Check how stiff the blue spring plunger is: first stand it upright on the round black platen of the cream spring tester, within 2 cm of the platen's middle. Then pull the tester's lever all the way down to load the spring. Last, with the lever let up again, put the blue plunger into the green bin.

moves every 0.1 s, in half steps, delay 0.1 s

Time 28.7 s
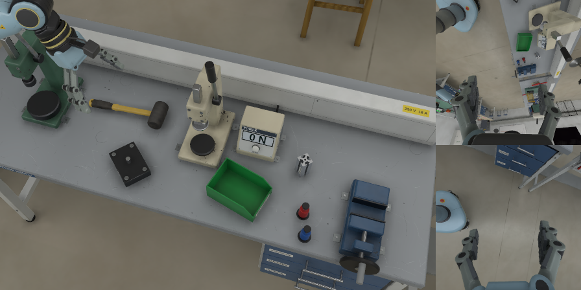C561 R505817231529590533596473490104e417793192 L434710402540590482557492582104e337685400

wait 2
L507500497498500496500
L519502494494500491500
L533502491490498486500
L544502489486498478500
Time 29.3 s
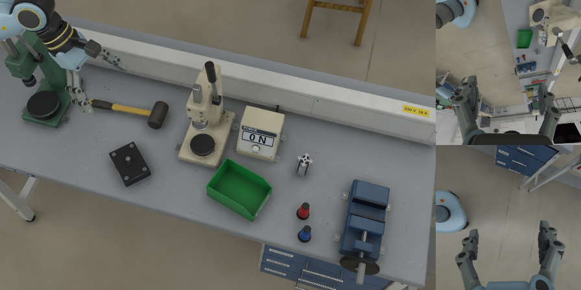C561 R505817231529590533596473490104e417793192 L438710401545587479556492583104e338687401

L555500484481498472500
L565496480477496467500
L575488477473494462500
L583480475466492457500
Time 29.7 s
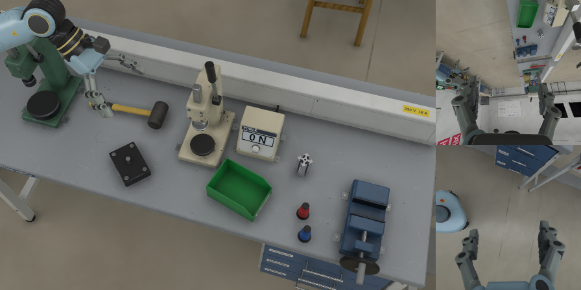C561 R505817231529590533596473490104e417793192 L451709397564570467552493585104e341699405

L587472473462492454500
L588460476457490450500
L587448480451488448500
L582440487443484446500
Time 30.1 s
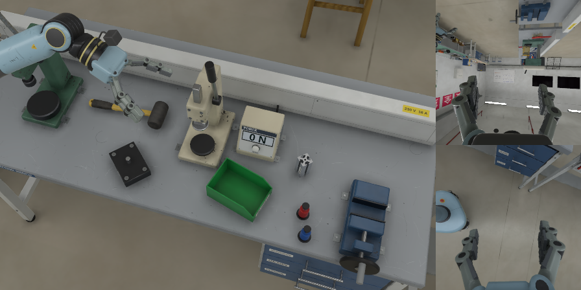C561 R505817231529590533596473490104e417793192 L468701392584531456545505589104e350719407

L577434495437482444500
L564432506433482446500
L552432519427482447500
L545442534421480450500
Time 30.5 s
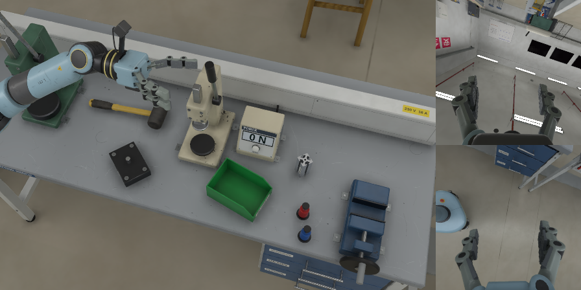C561 R505817231529590533596473490104e417793192 L482687393591477465541533585104e361739404

L535454548417478452500
L526468567414476455500
L528490593411474463500
L542520605416474478500
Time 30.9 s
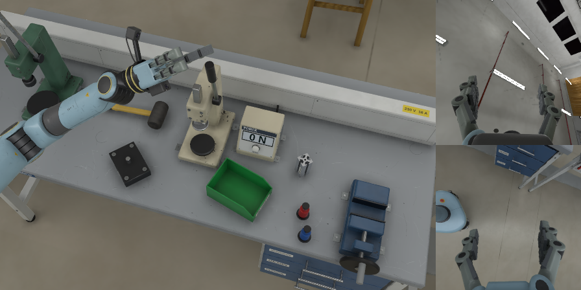C561 R505817231529590533596473490104e417793192 L489680408580440507544567560104e377758393

L559550594426478495500
L573572570433486509500
L590594543433496519500
L615624510418510523500
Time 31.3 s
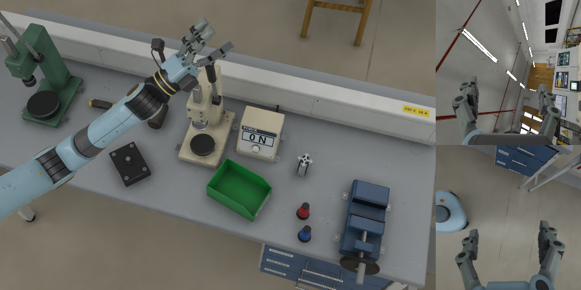C561 R505817231529590533596473490104e417793192 L504694424580457543536590523104e396764380

L636652473396520523500
L638662438381520517500
L619650417384512512500
R498498499 L592628406395504510500
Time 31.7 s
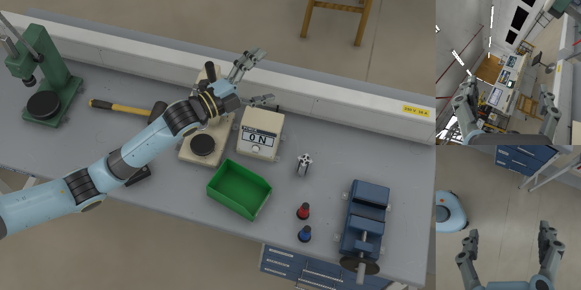C561 R505817231529590533596473490104e417793192 L532726414588505547523581447104e416763363

L571606398407500511500
L557590391418496513500
L546576388428494516500
L538564393438494515500
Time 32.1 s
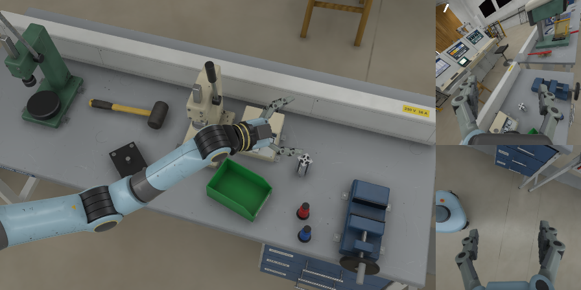C561 R505817231529590533596473490104e417793192 L544745395586536536520542411104e425759353

L527552402448494515500
L517540412458494515500
L510528426468496512500
L507522441476496510500
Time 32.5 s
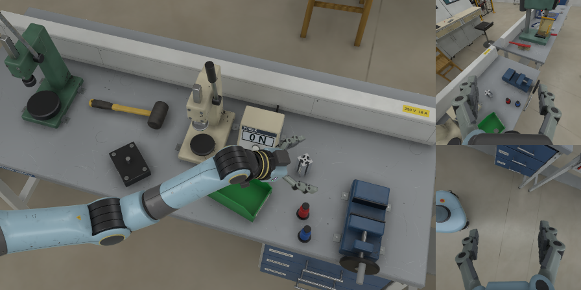C561 R505817231529590533596473490104e417793192 L550756373579557523522508403104e433753341

L504514459483498507500
L502508477489500505500
L500504493496500502500
L498500499
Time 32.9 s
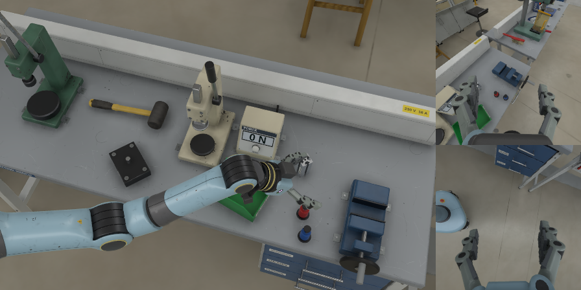C561 R505817231529590533596473490104e417793192 L551759367576562518523500403104e434752339

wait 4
L499498502
hold
L497498500
L497498500
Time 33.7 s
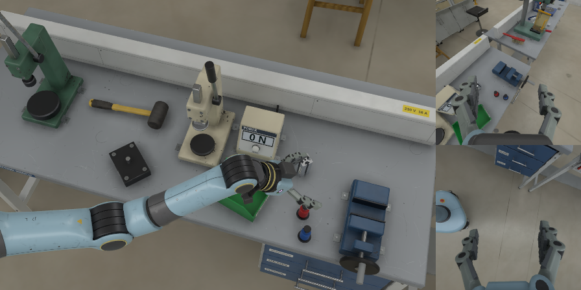C561 R505817231529590533596473490104e417793192 L550759367577562518523500403104e434752339

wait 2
R500500500 L500500500
R498506499 L500504500
R498512499e500514500 L498512499e500514500
R498520499e500524500 L498520499e500524500
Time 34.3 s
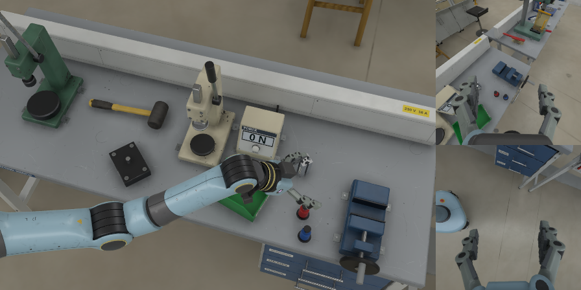C561 R505818231529590533596473490104e417794192 L550759368577562518523500403104e434753339

R500524500e502530501 L498526499e500530500
R500530500e502532501 L500528500e500532500
R499538502e500538500 L500538500e500538500
R497544500e499542502 L499544502e500544500
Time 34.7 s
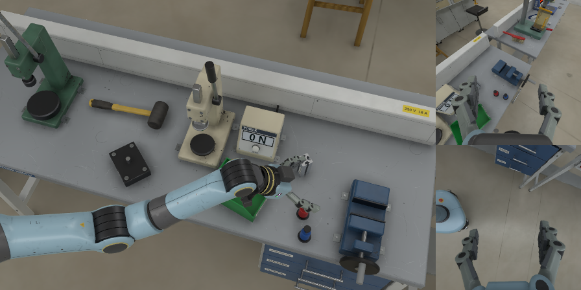C561 R505823231529590533596473490104e417799192 L550764368577562518523500403104e434758339

R500548500e497544500 L499548502e497546500
R500550500e497544500 L498550499e497548500
R498548499e497544500 L498548499e498546499
R498542499e498542499 L498542499e500544500
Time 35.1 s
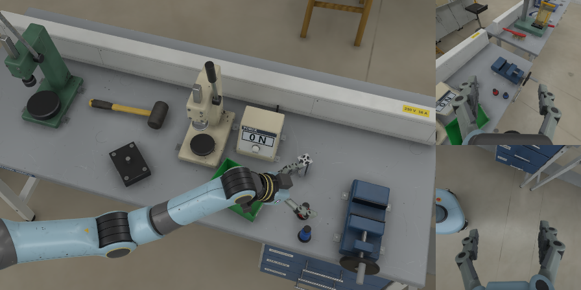C561 R505835231529590533596473490104e416811192 L550776368576562518523500403104e434770339

R498538499e500542500 L500538500e500542500
R500540500e500542500 L500542500e500544500
R500544500e500542500 L500544500e500544500
R500540500e500542500 L498540499e500544500
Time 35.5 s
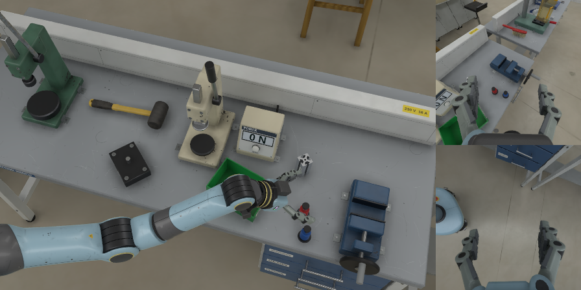C561 R505844231529590533596473490104e416820192 L550786368577562518523500403104e434779339

R497540500e500542500 L497540500e500544500
R497538500e500542500 L497540500e500542500
R500538500e500542500 L499538502e502542501
R500542500e502542501 L500540500e502542501
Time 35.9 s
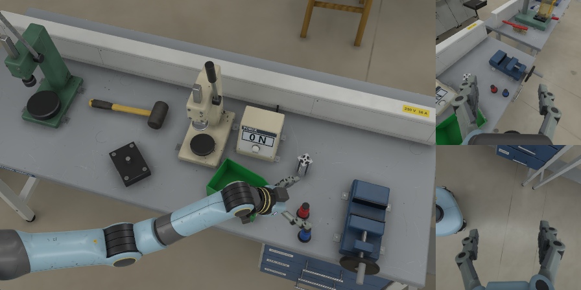C561 R505853231529590533596473490104e416829192 L550794368576562518523500403104e434788339

R498542499e500542500 L500542500e500544500
R498540499e500542500 L498540499e500544500
R500538500e503542500 L498538499e500544500
R500544500e500544500 L498544499e500544500
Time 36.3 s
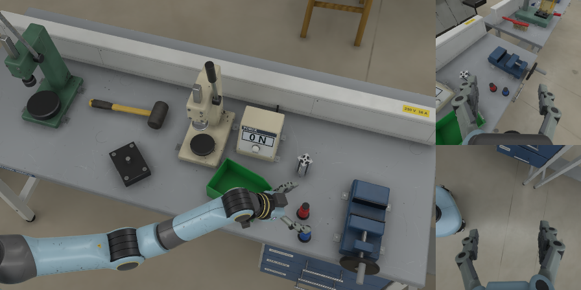C561 R505862231529590533596473490104e416838192 L550803368577562518523500403104e434798339

R499544502e500542500 L500544500e502544501
R497542500e500542500 L500542500e502544501
R498538499e501542498 L500538500e502544501
R498542499e501542498 L498542499e502546501
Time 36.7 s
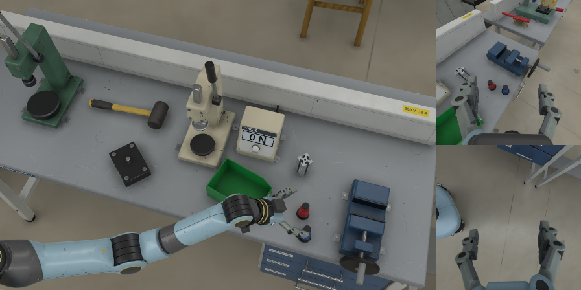C561 R505870231529590533596473490104e416845192 L550812368576562518523500403104e434805339

R500542500e500542500 L500542500e502546501
R500540500e502542501 L500542500e502544501
R500538500e503542500 L499538502e502544501
R498542499e501542498 L497540500e502546501
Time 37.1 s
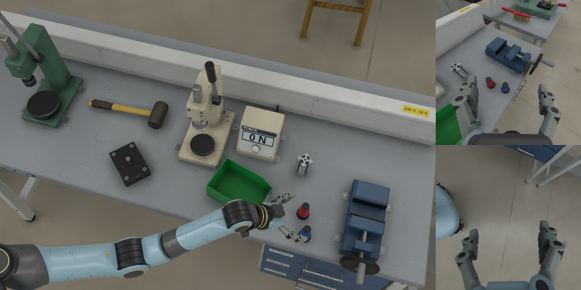C561 R505880231529590533596473490104e417856192 L550822368576562518523500403104e435817339

R498542499e501542498 L498540499e502546501
R500540500e501542498 L500542500e502544501
R500538500e503542500 L500538500e503544502
R500540500e503544500 L500538500e503546502
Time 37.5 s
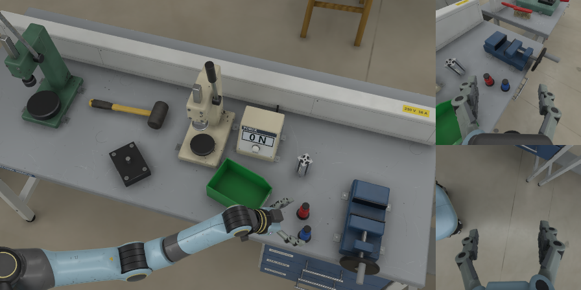C561 R505889231529590533596473490104e417865192 L550831368576562518523500403104e435827339

R498544499e501544498 L498542499e502548501
R498542499e501542498 L498544499e502548501
R497538500e503542500 L500540500e502546501
R499538502e503544500 L500540500e503546502
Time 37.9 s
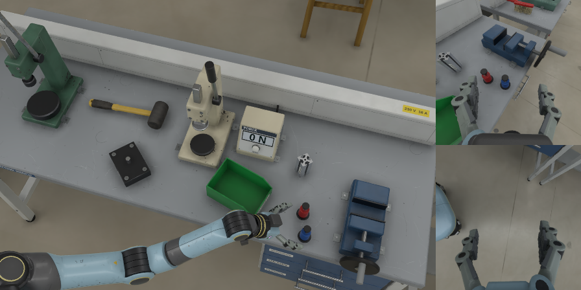C561 R505898231529590533596473490104e417875191 L550840368576562518523500403104e435837339

R500542500e503544500 L500540500e503548502
R500542500e503544500 L500542500e503548502
R500540500e504542498 L499538502e503548502
R500540500e504542498 L497538500e503548502
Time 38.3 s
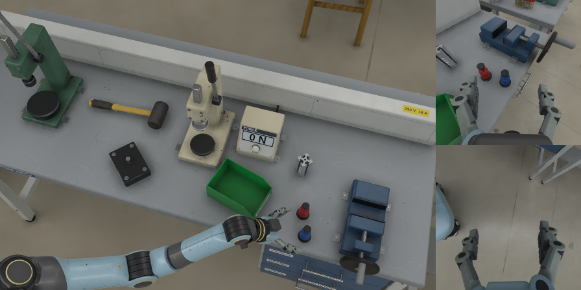C561 R505907231529590533596473490104e417884191 L550849368576562518523500403104e436847340

R500538500e504542498 L498536499e504546501
R500534500e505542496 L500534500e506544502
R500526500e508540496 L500526500e508542503
R500520500e505530496 L500518500e506532502
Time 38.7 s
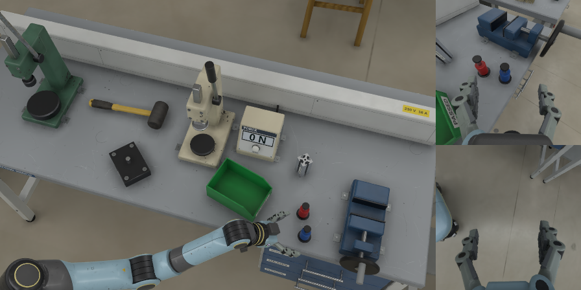C561 R505915231529590533596473490104e418893190 L550856368576562518523500403104e437857340

R498514499e501518498 L498512499e502518501
Re500506500
hold
hold
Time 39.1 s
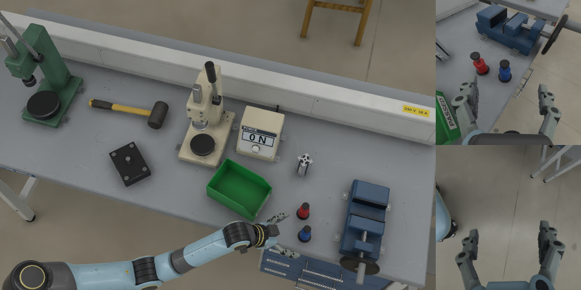C561 R505917231529590533596473490104e418895190 L550858368577562518523500403104e438859340

L516512509500500500480
L532522517500500500460
L543532523500500500460
L546534522498500499460
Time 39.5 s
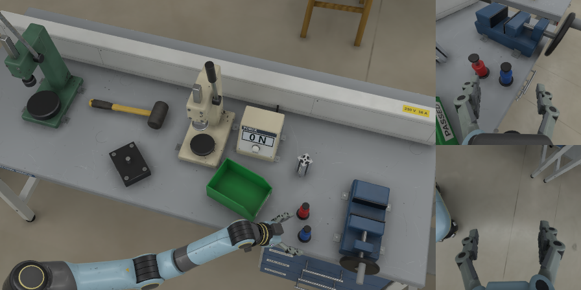C561 R505917231529590533596473490104e418895190 L556862371576562519523500403087e440855342

R500500500 L542532517498500499468
L535526512500500500478
L528522509
L523518506501500498460
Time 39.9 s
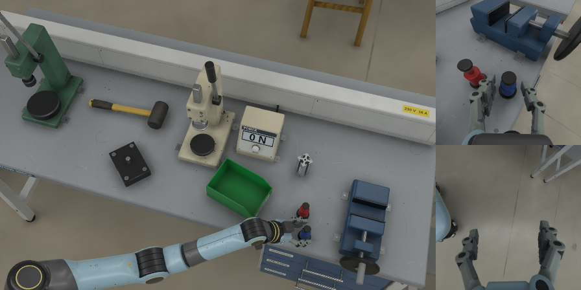C561 R505917231529590533596473490104e418895190 L564868374576562518523500403051e444844343

L512512504501500498460
L504504501500500500460
L500500500500500500467
hold
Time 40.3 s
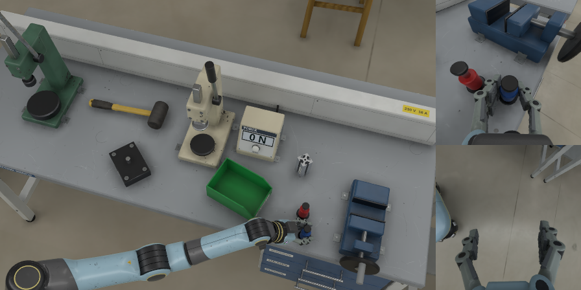C561 R505917231529590533596473490104e418895190 L566870374577561518523500403030e445841344

hold
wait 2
L496476502500496500500
L494452505500492500500
L490420508500486500500
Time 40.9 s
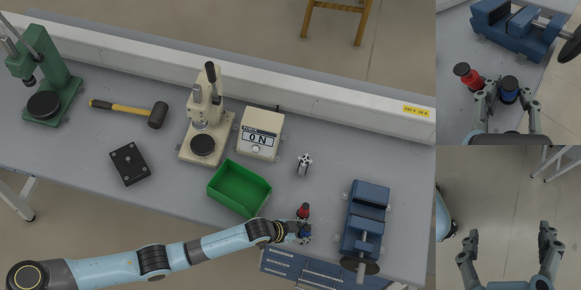C561 R505917231529590533596473490104e418895190 L566866375576562520526500403029e445841343

L483404510500482500500
L471400521500480500500
L455410530500478500500
L435434545500476500500
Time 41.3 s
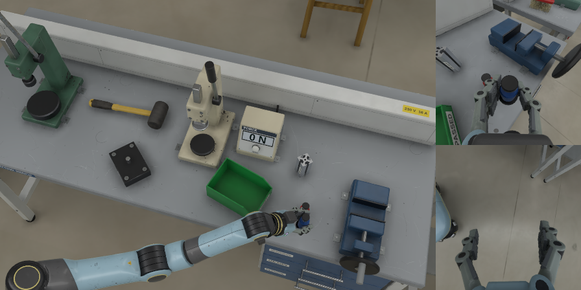C561 R505917231529590533596473490104e418895190 L561849378573562529538500407029e446839343

L421460554500476500500
L412482560500476500500
L411492562502478501500
L409498561502480501500
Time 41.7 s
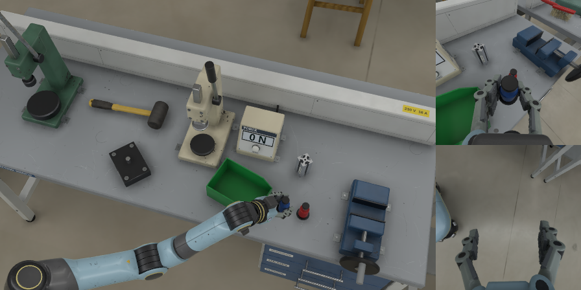C561 R505917231529590533596473490104e418895190 L542841391566562542554500416029e440850348

L406500561500480500500
L406500561500480500500
L408500562500480500500
L408500562500478500500
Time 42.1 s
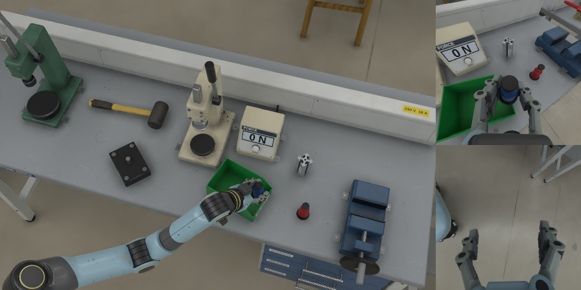C561 R505917231529590533596473490104e418895190 L522841403560561551565499424029e431860357

L406500561500478500500
L406498559499480502500
L406498561500480503500
L406500561502480501500
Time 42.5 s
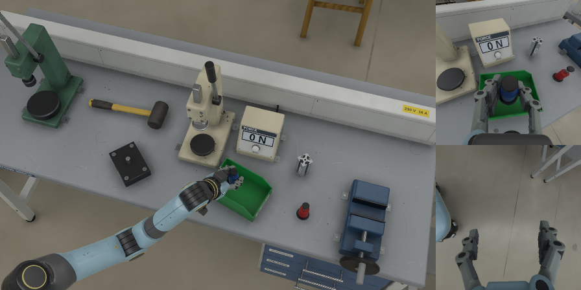C561 R505917231529590533596473490104e418895190 L503841416552562559576500435029e420864368

L406502561500480500500
L404506560500480500500
L407512560500480500500
L412520556499480502500
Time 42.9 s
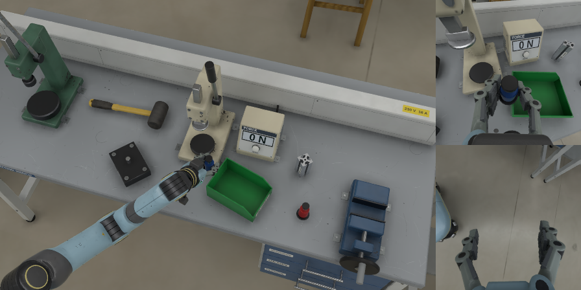C561 R505917231529590533596473490104e418895190 L484843428543561566584499446029e403864383

L421522550499482502500
L439518538500486500500
L460512523500492500500
L480506511500496500500
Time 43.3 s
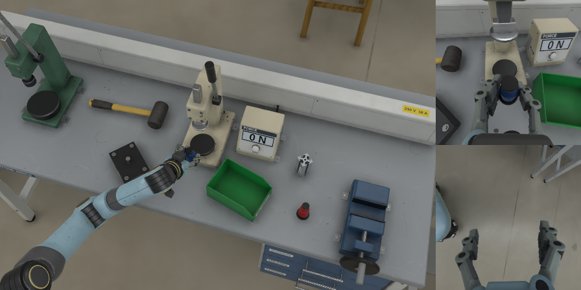C561 R505917231529590533596473490104e418895190 L471847436536562570589499454029e388861392

L492500504
L497498500
hold
hold
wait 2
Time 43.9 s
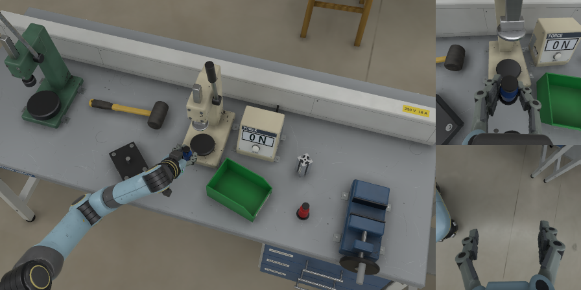C561 R505917231529590533596473490104e418895190 L470848437536562570589499455029e386861393

L500498497
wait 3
L507510517
L518522537
L528532554
L533534562502500501500
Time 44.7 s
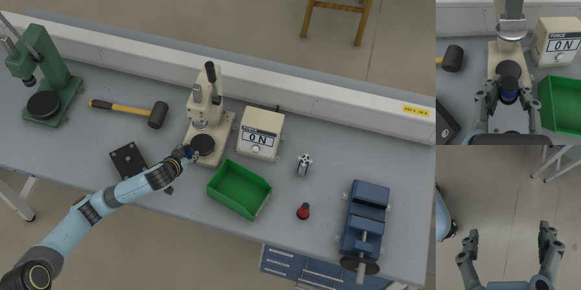C561 R505917231529590533596473490104e418895190 L473851442535562570589499455029e389861392

L531528563
L529520557
L521512546
L516510536
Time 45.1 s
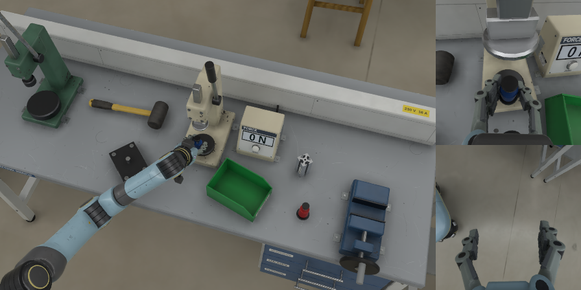C561 R505917231529590533596473490104e418895190 L479857455535562570590500456029e395860390

L510510521
L504510508
L500506500
hold
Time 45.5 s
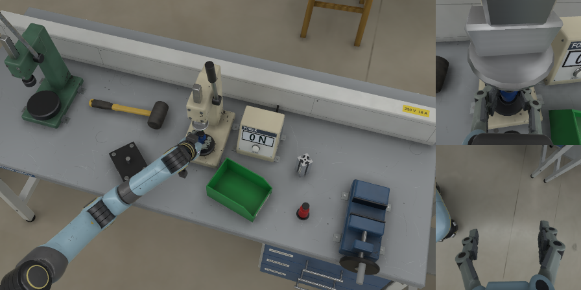C561 R505917231529590533596473490104e418895190 L481859459535561571590500456029e396860389

hold
L500500500500500500500
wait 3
L500498500
hold
hold
L498498499
L498498499500500500511
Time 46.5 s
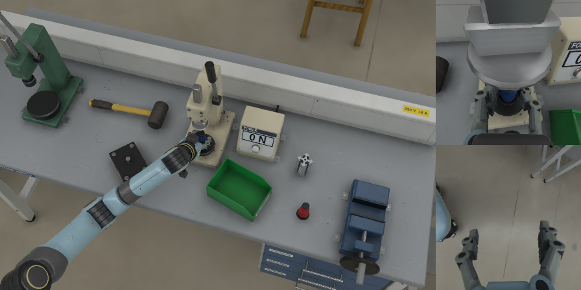C561 R505917231529590533596473490104e418895190 L481859459535561571590500456029e396860389

hold
hold
L500500500
L498500496500500500507
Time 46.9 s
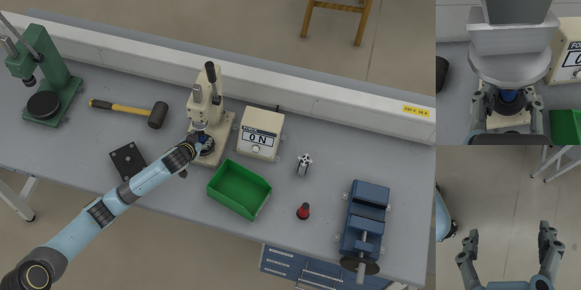C561 R505917231529590533596473490104e418895190 L481859459535561571590500456041e396860389

L487498476498500499500
L474492453498500499514
L463482430
L461470417500502500515
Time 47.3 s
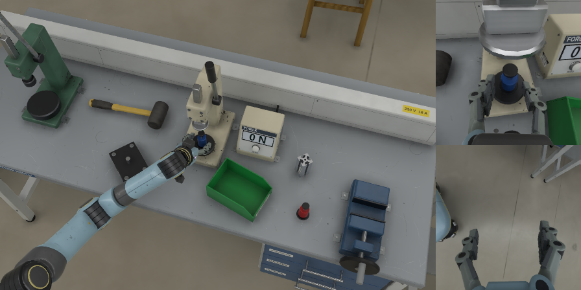C561 R505917231529590533596473490104e418895190 L477857450536561571589500455061e390862390

L464448419502506501500
L474424433503510500503
L487404459504514501500
L499390480504516501500
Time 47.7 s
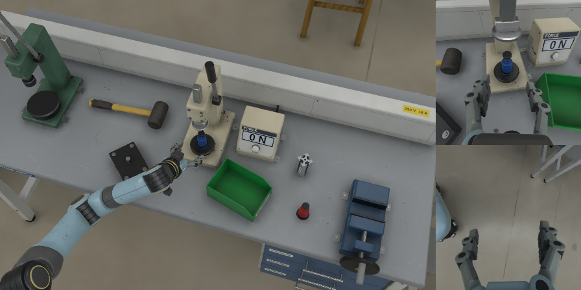C561 R505917231529590533596473490104e418895190 L471843436540559570586501449069e386859394

L509384491506518499500
L511384495507520500500
L509386497507520500500
L511386498507520500500
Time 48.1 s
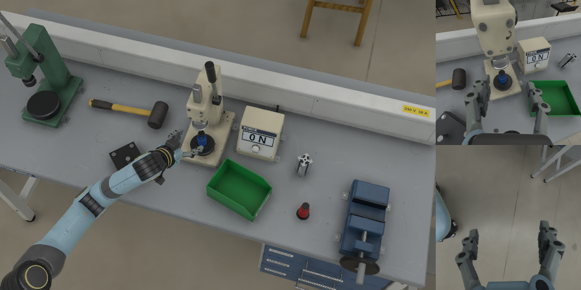C561 R505917231529590533596473490104e418895190 L473819435550556566578504438069e395849397

L513386499508518499500
L514386505508518499500
L517388514508520499500
L518390523508520499500
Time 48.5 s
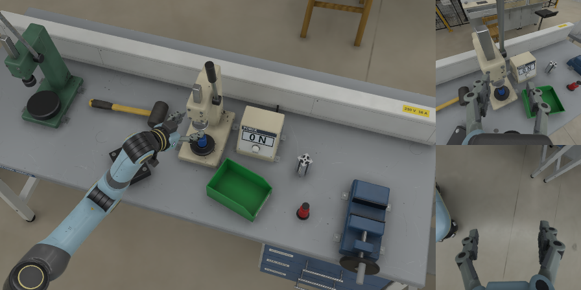C561 R505917231529590533596473490104e418895190 L476795436559553561568507427069e407836396

L520396534508520499500
L524400543508518499500
L528408551508516499500
L534420553508514499495
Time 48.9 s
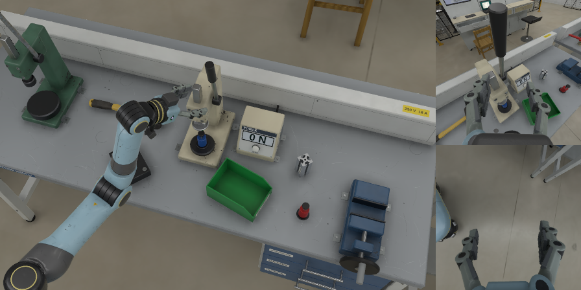C561 R505917231529590533596473490104e418895190 L481774445567550554557511419069e417818393

L538442546507510497500
L541464539506506499490
L545482534
L547490530503498500495
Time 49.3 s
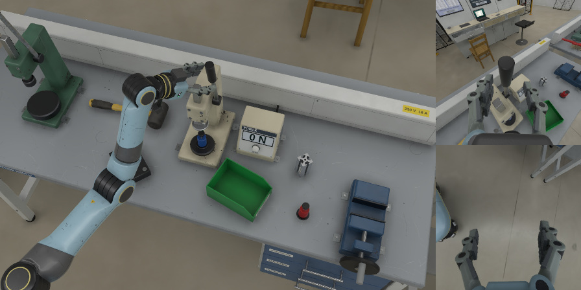C561 R505917231529590533596473490104e418895190 L489764454571549551552513416058e422802388

L542494527501498498500
L534496521501498498460
L518500513501498498460
L505502506501498498464
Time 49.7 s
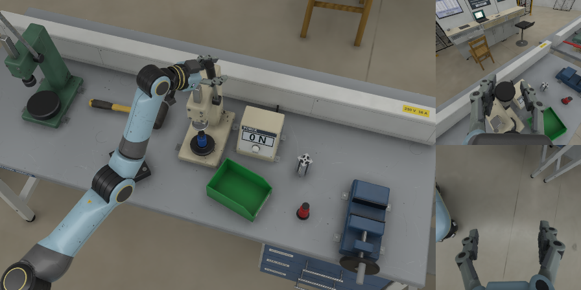C561 R505917231529590533596473490104e418895190 L496763458571548552552513416042e423794385

hold
hold
hold
R500500500 L505504496
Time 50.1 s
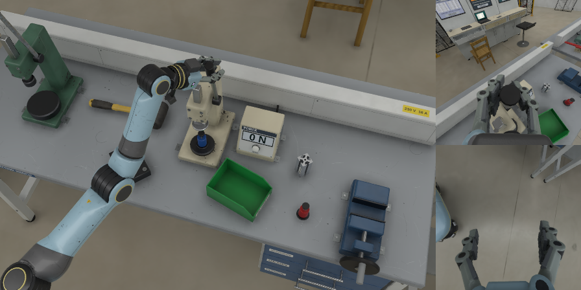C561 R505917231529590533596473490104e418895190 L496763459570548553553514417017e423794385

hold
hold
hold
L506502495497502498504
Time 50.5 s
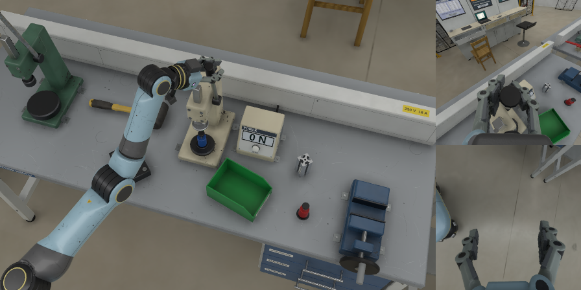C561 R505917231529590533596473490104e418895190 L496763459570548553553515417015e423794385

hold
L505500493
L503500492500500497500
L498500486503500495490
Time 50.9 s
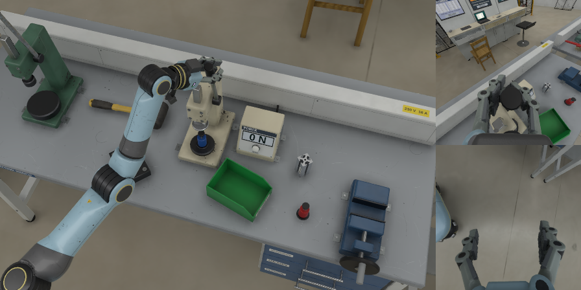C561 R505917231529590533596473490104e418895190 L496764459570547553553515417013e423794385

R500500497 L493504475510500492500
L487508462520500489500
L483510451525500488500
L481516447528502488500
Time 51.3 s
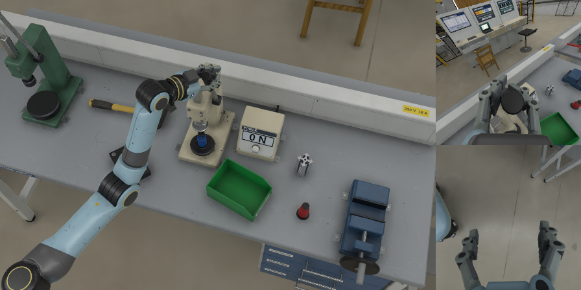C561 R505917231529590533596473490104e418895190 L494765452572534560555525420007e423813388

R498498499 L479520446531502487500
L478524448532502488500
L478528451531500487504
L479532454530500489500
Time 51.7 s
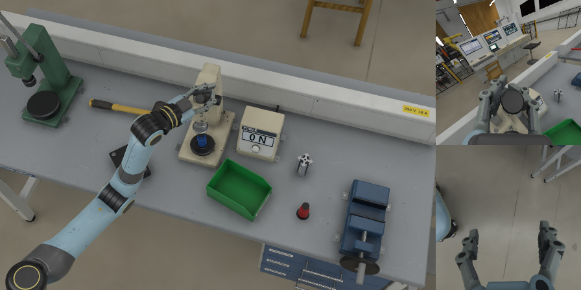C561 R505917231529590533596473490104e418895190 L491770441575511566557539428007e414835392

L478536455531502490500
L480540459534502490500
L479544461532500488500
L480548466531500490500
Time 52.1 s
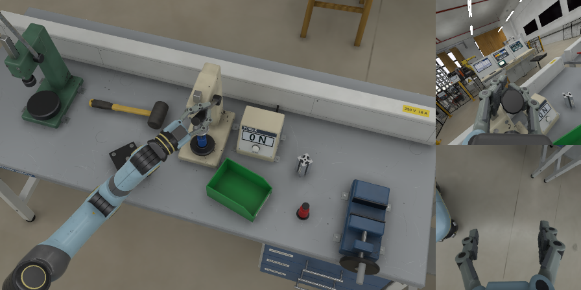C561 R505917231529590533596473490104e418895190 L488778431575488566561551440007e398850395

L480550469533500491500
L482554473533502491500
L483556476533502491500
L484556481530500492500
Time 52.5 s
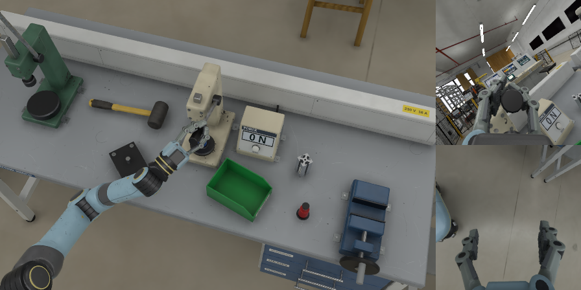C561 R505917231529590533596473490104e418895190 L486788423573465559566560454008e382858395

L486554485527500492500
L489546492521500495500
L491540496516500499500
L490532500510500500500
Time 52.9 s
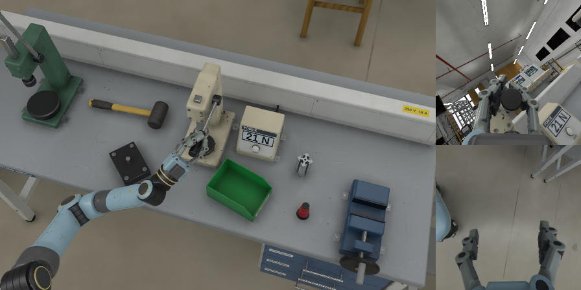C561 R505917231529590533596473490104e418895190 L484796420570451552570563465010e375864393

R499498502 L492528501507500500500
L492526504504500501500
L492528504502500501500
L494532505
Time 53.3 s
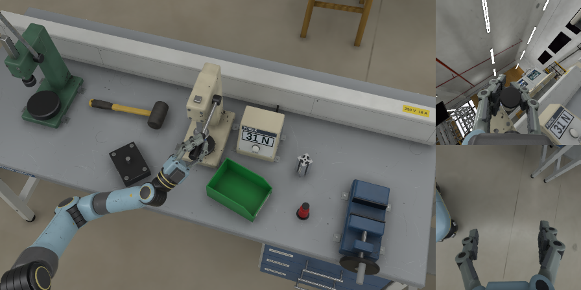C561 R505917231529590533596473490104e418895190 L484798419570446548571563468013e373865393

L494538505498498503500
L493538507
hold
hold
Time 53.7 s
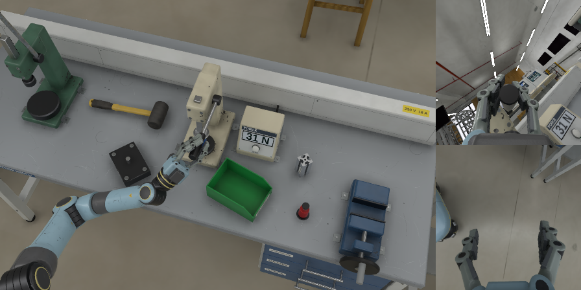C561 R505917231529590533596473490104e418895190 L484798419570446546570565470015e372864393

L494532508
L495518511486496502500
L497500515481498503500
L500476522472498505500
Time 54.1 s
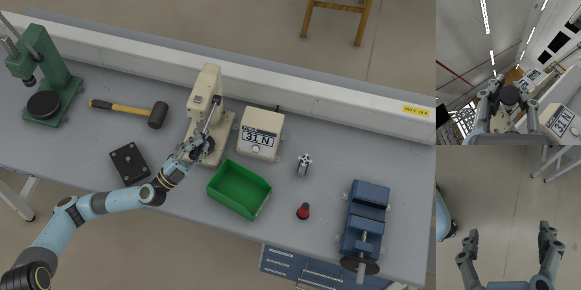C561 R505917231529590533596473490104e418895190 L484797419570449550570564468015e373864393

L501460527465500508500
R499498502 L503458531462500513500
L503456534460500511500
L505456538460500511500
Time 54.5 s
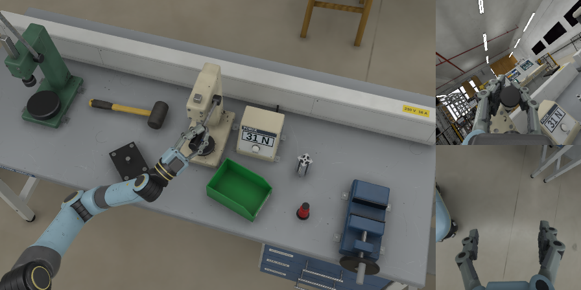C561 R505917231529590533596473490104e418895190 L486787424573468560565559453013e384857396

L507458539460500511500
L507460542463500511500
L508462545463500511500
L508464547462500510500
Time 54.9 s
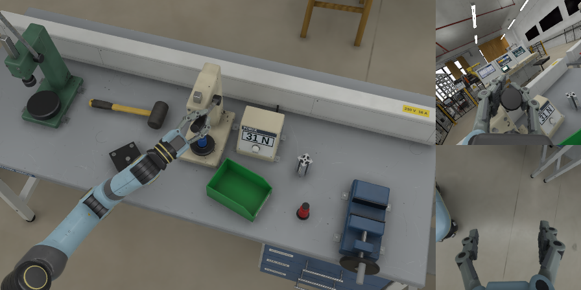C561 R505917231529590533596473490104e418895190 L488777432575491566560551438010e400848395

R499498502 L510466548460500511504
L509468550462500513500
L511472551463500511500
L512476552463500511500
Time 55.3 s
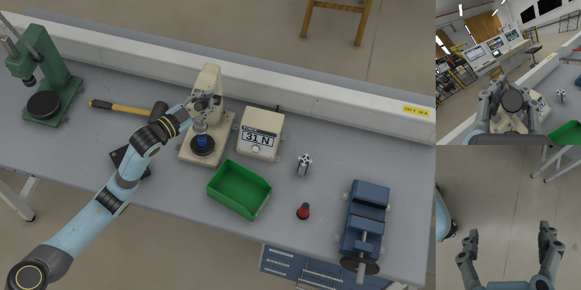C561 R505917231529590533596473490104e418895190 L491769442575515565556538426009e416832392

L512478552463500511500
L511482554463500511500
L512486552464500509500
L509490543470498508500
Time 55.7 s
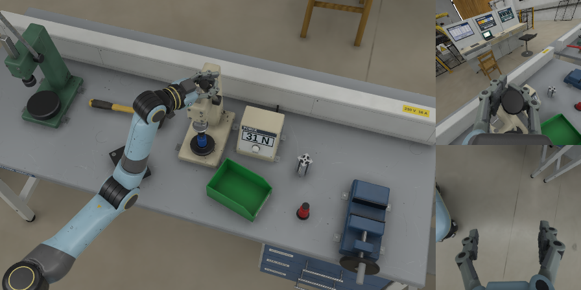C561 R505917231529590533596473490104e418895190 L495765453573537557553522418006e423810388

L504494532478498507504
L502496521484500506500
L500498514488500504500
L498500506
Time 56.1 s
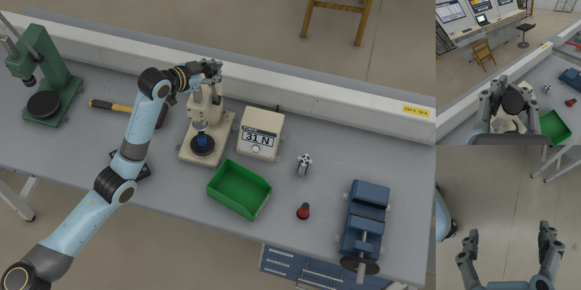C561 R505917231529590533596473490104e418895190 L497764459571547553553515416006e423795385

hold
hold
L498498499500500500500
hold
hold
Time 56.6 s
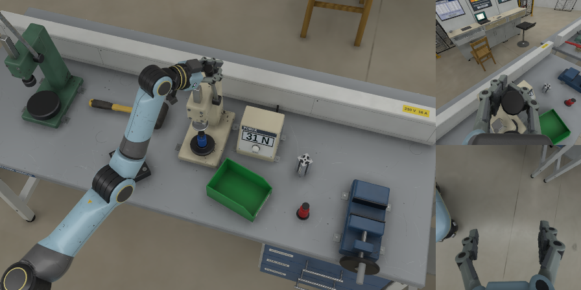C561 R505917231529590533596473490104e418895190 L497764459570547553553515417006e423794385

hold
L497498498498500499528
hold
hold
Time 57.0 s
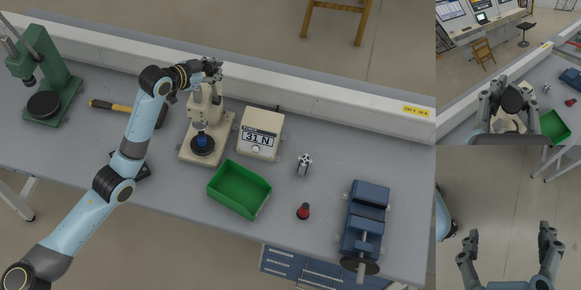C561 R505917231529590533596473490104e418895190 L497763459570547553553515417022e423794385

hold
L498502499500500500513
L482504490497500500500
L462506478496500499516
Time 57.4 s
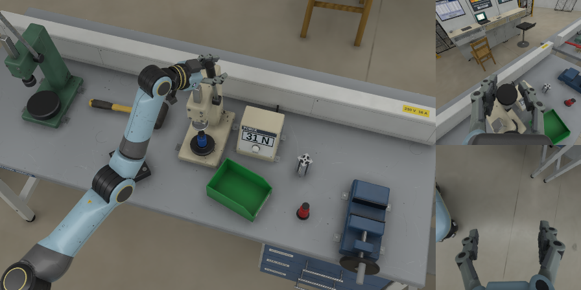C561 R505917231529590533596473490104e418895190 L496763459571547553553515417049e423795385

L444512468
L435520460497498500507
R500500500 L441542449494492501500
L452564442493486500500
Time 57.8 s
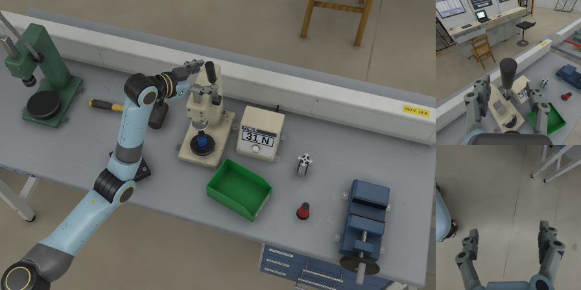C561 R505917231529590533596473490104e418895190 L484767451570548553555513417071e419812391

L464584443492482501500
L472594446491482503500
L474600453489480502500
L475604463489480502500
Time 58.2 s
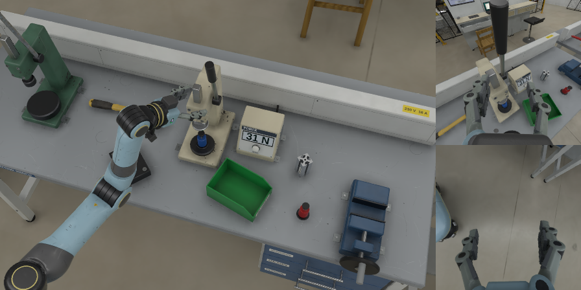C561 R505917231529590533596473490104e418895190 L477785439562551560565509424071e411831395

L477608474488480504500
L478610482488480504500
L479612488489478502500
L479612495491478503500
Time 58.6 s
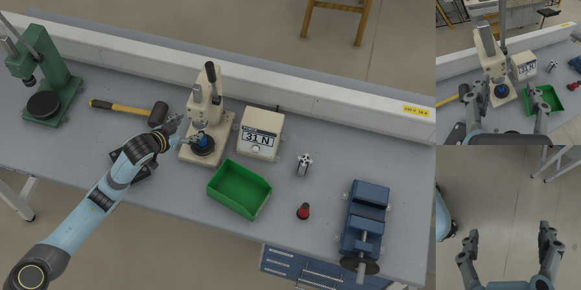C561 R505917231529590533596473490104e418895190 L473808433552556564576504435071e400845396

L481612499491480503500
L486612502489480502500
L491608506490480500500
L496600509492482501500
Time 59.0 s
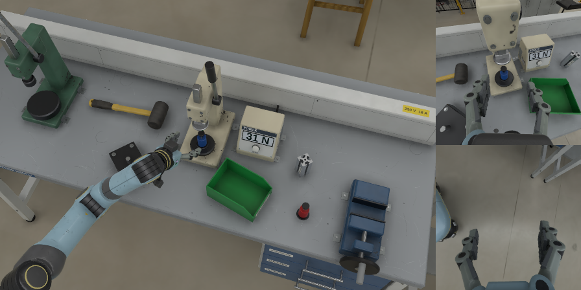C561 R505917231529590533596473490104e418895190 L470832433541561568585501447071e390855395

L499580509493486503500
L501554506494490501500
L500528503
L499510502
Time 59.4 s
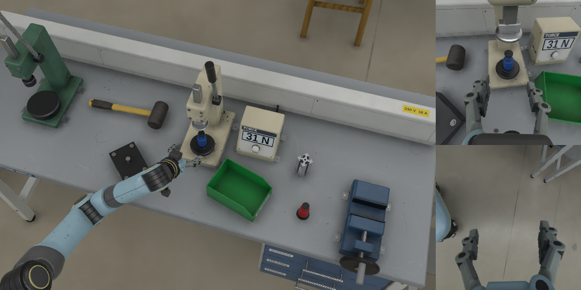C561 R505917231529590533596473490104e418895190 L470847435535564568589499455071e388861392

L497502500
hold
hold
L507508515500500500497
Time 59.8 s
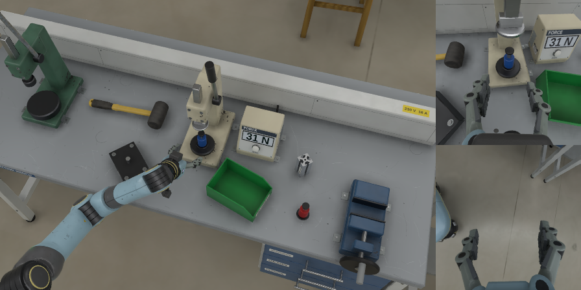C561 R505917231529590533596473490104e418895190 L470848435535564568589500455071e388861392

L516520533500500500490
L525532549
L529536559500500500495
L529534559
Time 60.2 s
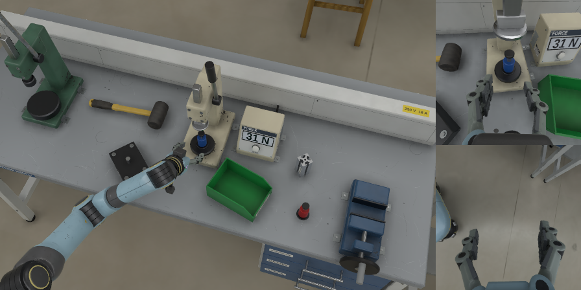C561 R505917231529590533596473490104e418895190 L474853443534564568589500455059e390861391

L527528553500500500497
L521520544
L518512537
L515506530
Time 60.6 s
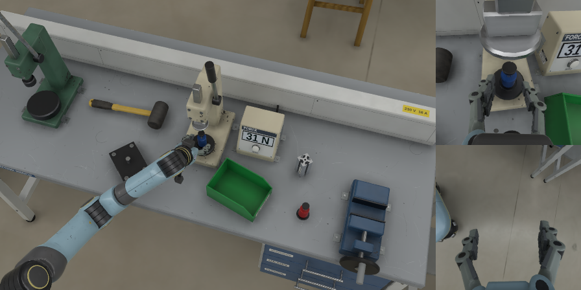C561 R505917231529590533596473490104e418895190 L479858453534565568590500456053e394860390

L513504524
L507502515
hold
hold
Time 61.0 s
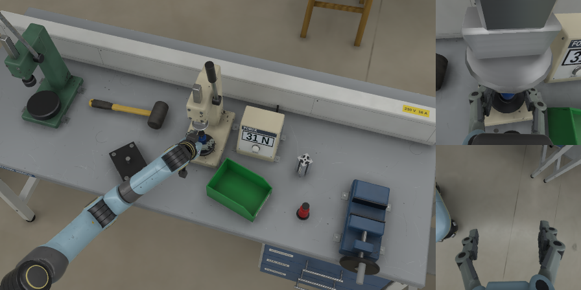C561 R505917231529590533596473490104e418895190 L481859459534565568590500456053e398859390

L498498499502500501460
L500498500502500501460
L500500500500500500460
L500500500500500500460
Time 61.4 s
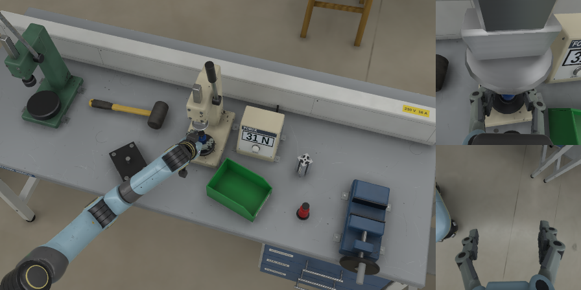C561 R505917231529590533596473490104e418895190 L481859459534564569590500456039e398859389

L500500500500500500468
hold
hold
hold
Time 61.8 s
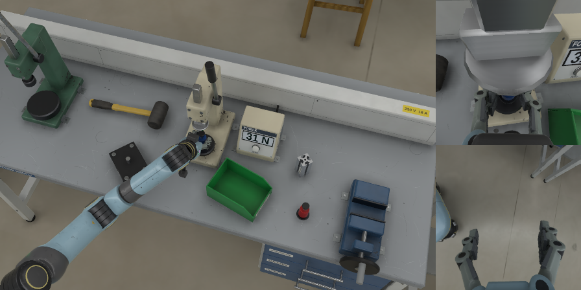C561 R505917231529590533596473490104e418895190 L481859459534564569590500456030e398859389

L494486488
L487472474
L474460450500502500500
L466456430497504500500
L477438425495510504500
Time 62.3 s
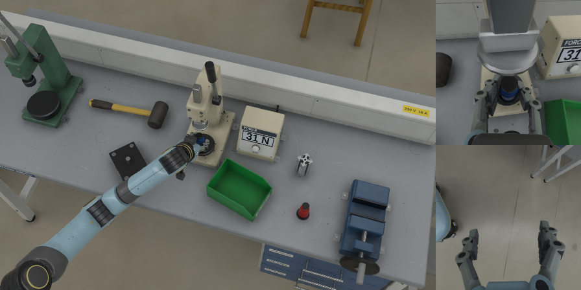C561 R505917231529590533596473490104e418895190 L478854451535565568589500455030e393860391

L499426431491516506500
L539438434490520508500
L573460434490520508500
L595478434491518506500
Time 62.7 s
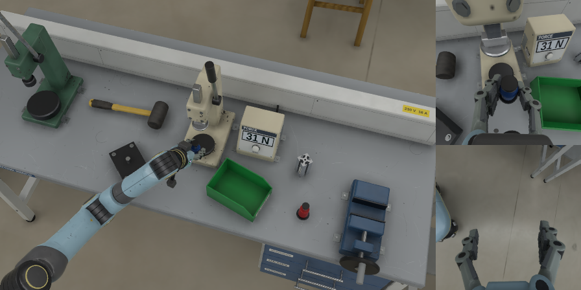C561 R505917231529590533596473490104e418895190 L481842436539570559583501444030e406857387

L599484435492518504500
L598488437492520504500
L594492439494518505500
L585516445494516505500
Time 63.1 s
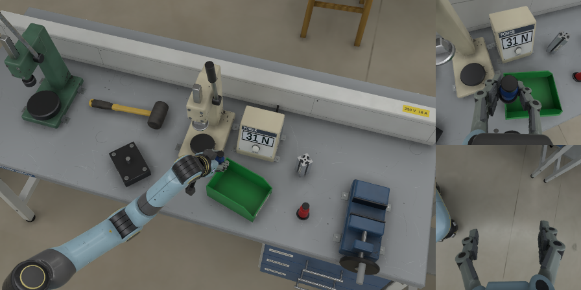C561 R505917231529590533596473490104e418895190 L501840423543576549575500434030e426851373

L572546453495514504500
L544578472496510502500
L517596490
L501592498
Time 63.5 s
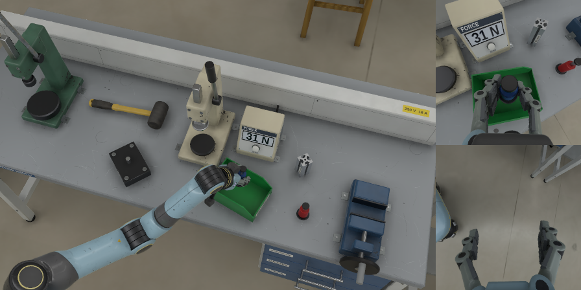C561 R505917231529590533596473490104e418895190 L514852415544579543569501428030e429855366

L497574500
L496550499
L496534499
L497522500
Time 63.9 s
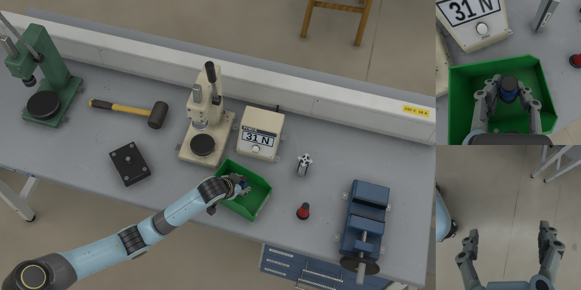C561 R505917231529590533596473490104e418895190 L514866415544579542569500427030e425861365

L498518499
L498508499
hold
hold
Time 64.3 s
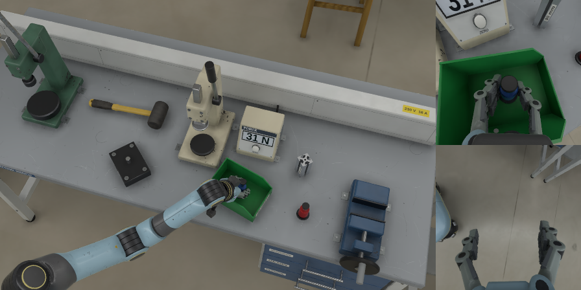C561 R505917231529590533596473490104e418895190 L514869415545578543569500428030e424863365

L500498500500500500500
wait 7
L498498499500500500514
hold
hold
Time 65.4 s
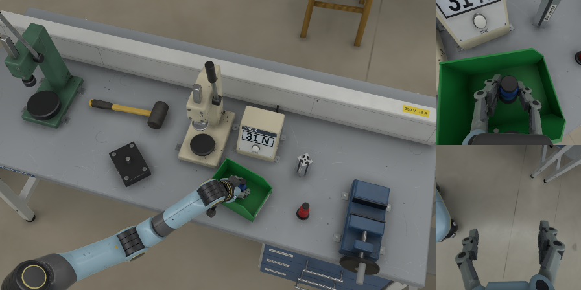C561 R505917231529590533596473490104e418895190 L514869415545579543569500428036e424863365

L500500500
L500496500
L500480500
L500460500
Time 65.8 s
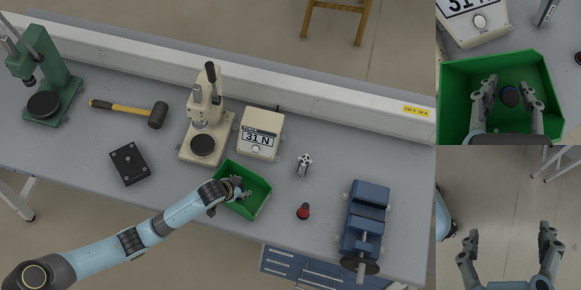C561 R505917231529590533596473490104e418895190 L515868415545579543569500428044e424862365

L499434502
L498416499500500500512
L493402493502500497500
L485402487506500492540
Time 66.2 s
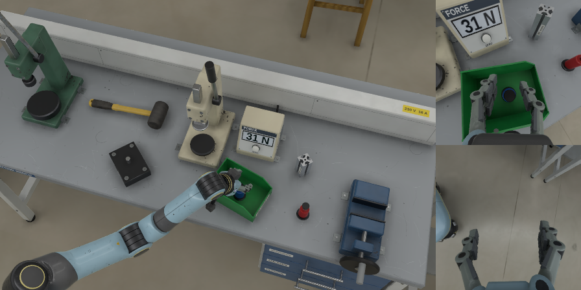C561 R505917231529590533596473490104e418895190 L514851414545578543569500427055e429855366

L474416477513500485534
L467438470518500481539
L471462472516500484500
L479476481511500488500
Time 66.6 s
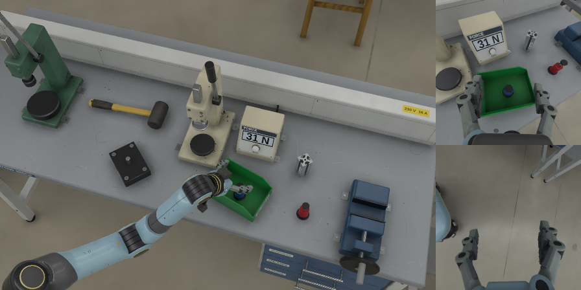C561 R505917231529590533596473490104e418895190 L508837409554567551569500427104e426859366

L490490490506500495500
hold
hold
hold
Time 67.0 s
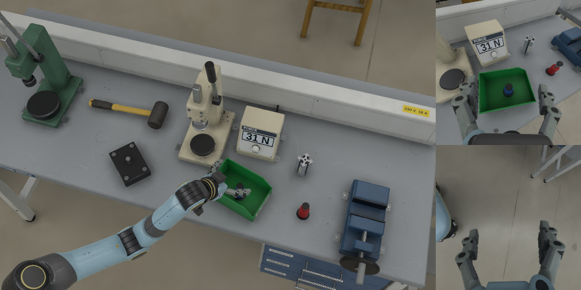C561 R505917231529590533596473490104e418895190 L507836408556564553569500427104e425860365

L500498500
hold
hold
hold
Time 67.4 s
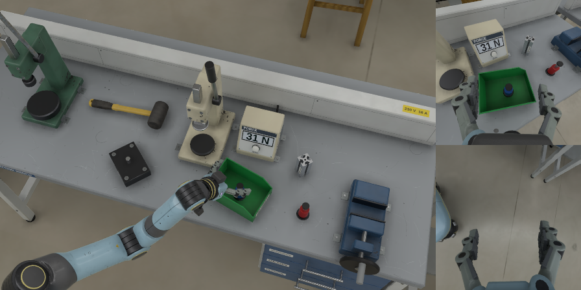C561 R505917231529590533596473490104e418895190 L507836408556564553569500427104e426860365

hold
hold
hold
hold
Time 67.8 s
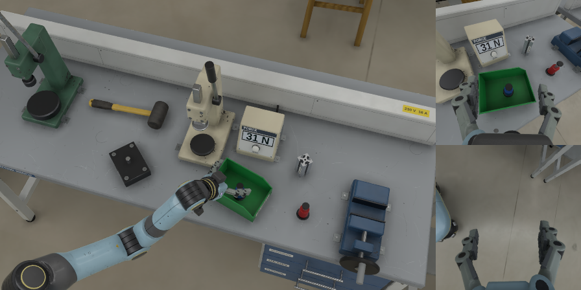C561 R505917231529590533596473490104e418895190 L507836408556564553569500427104e426860365

done
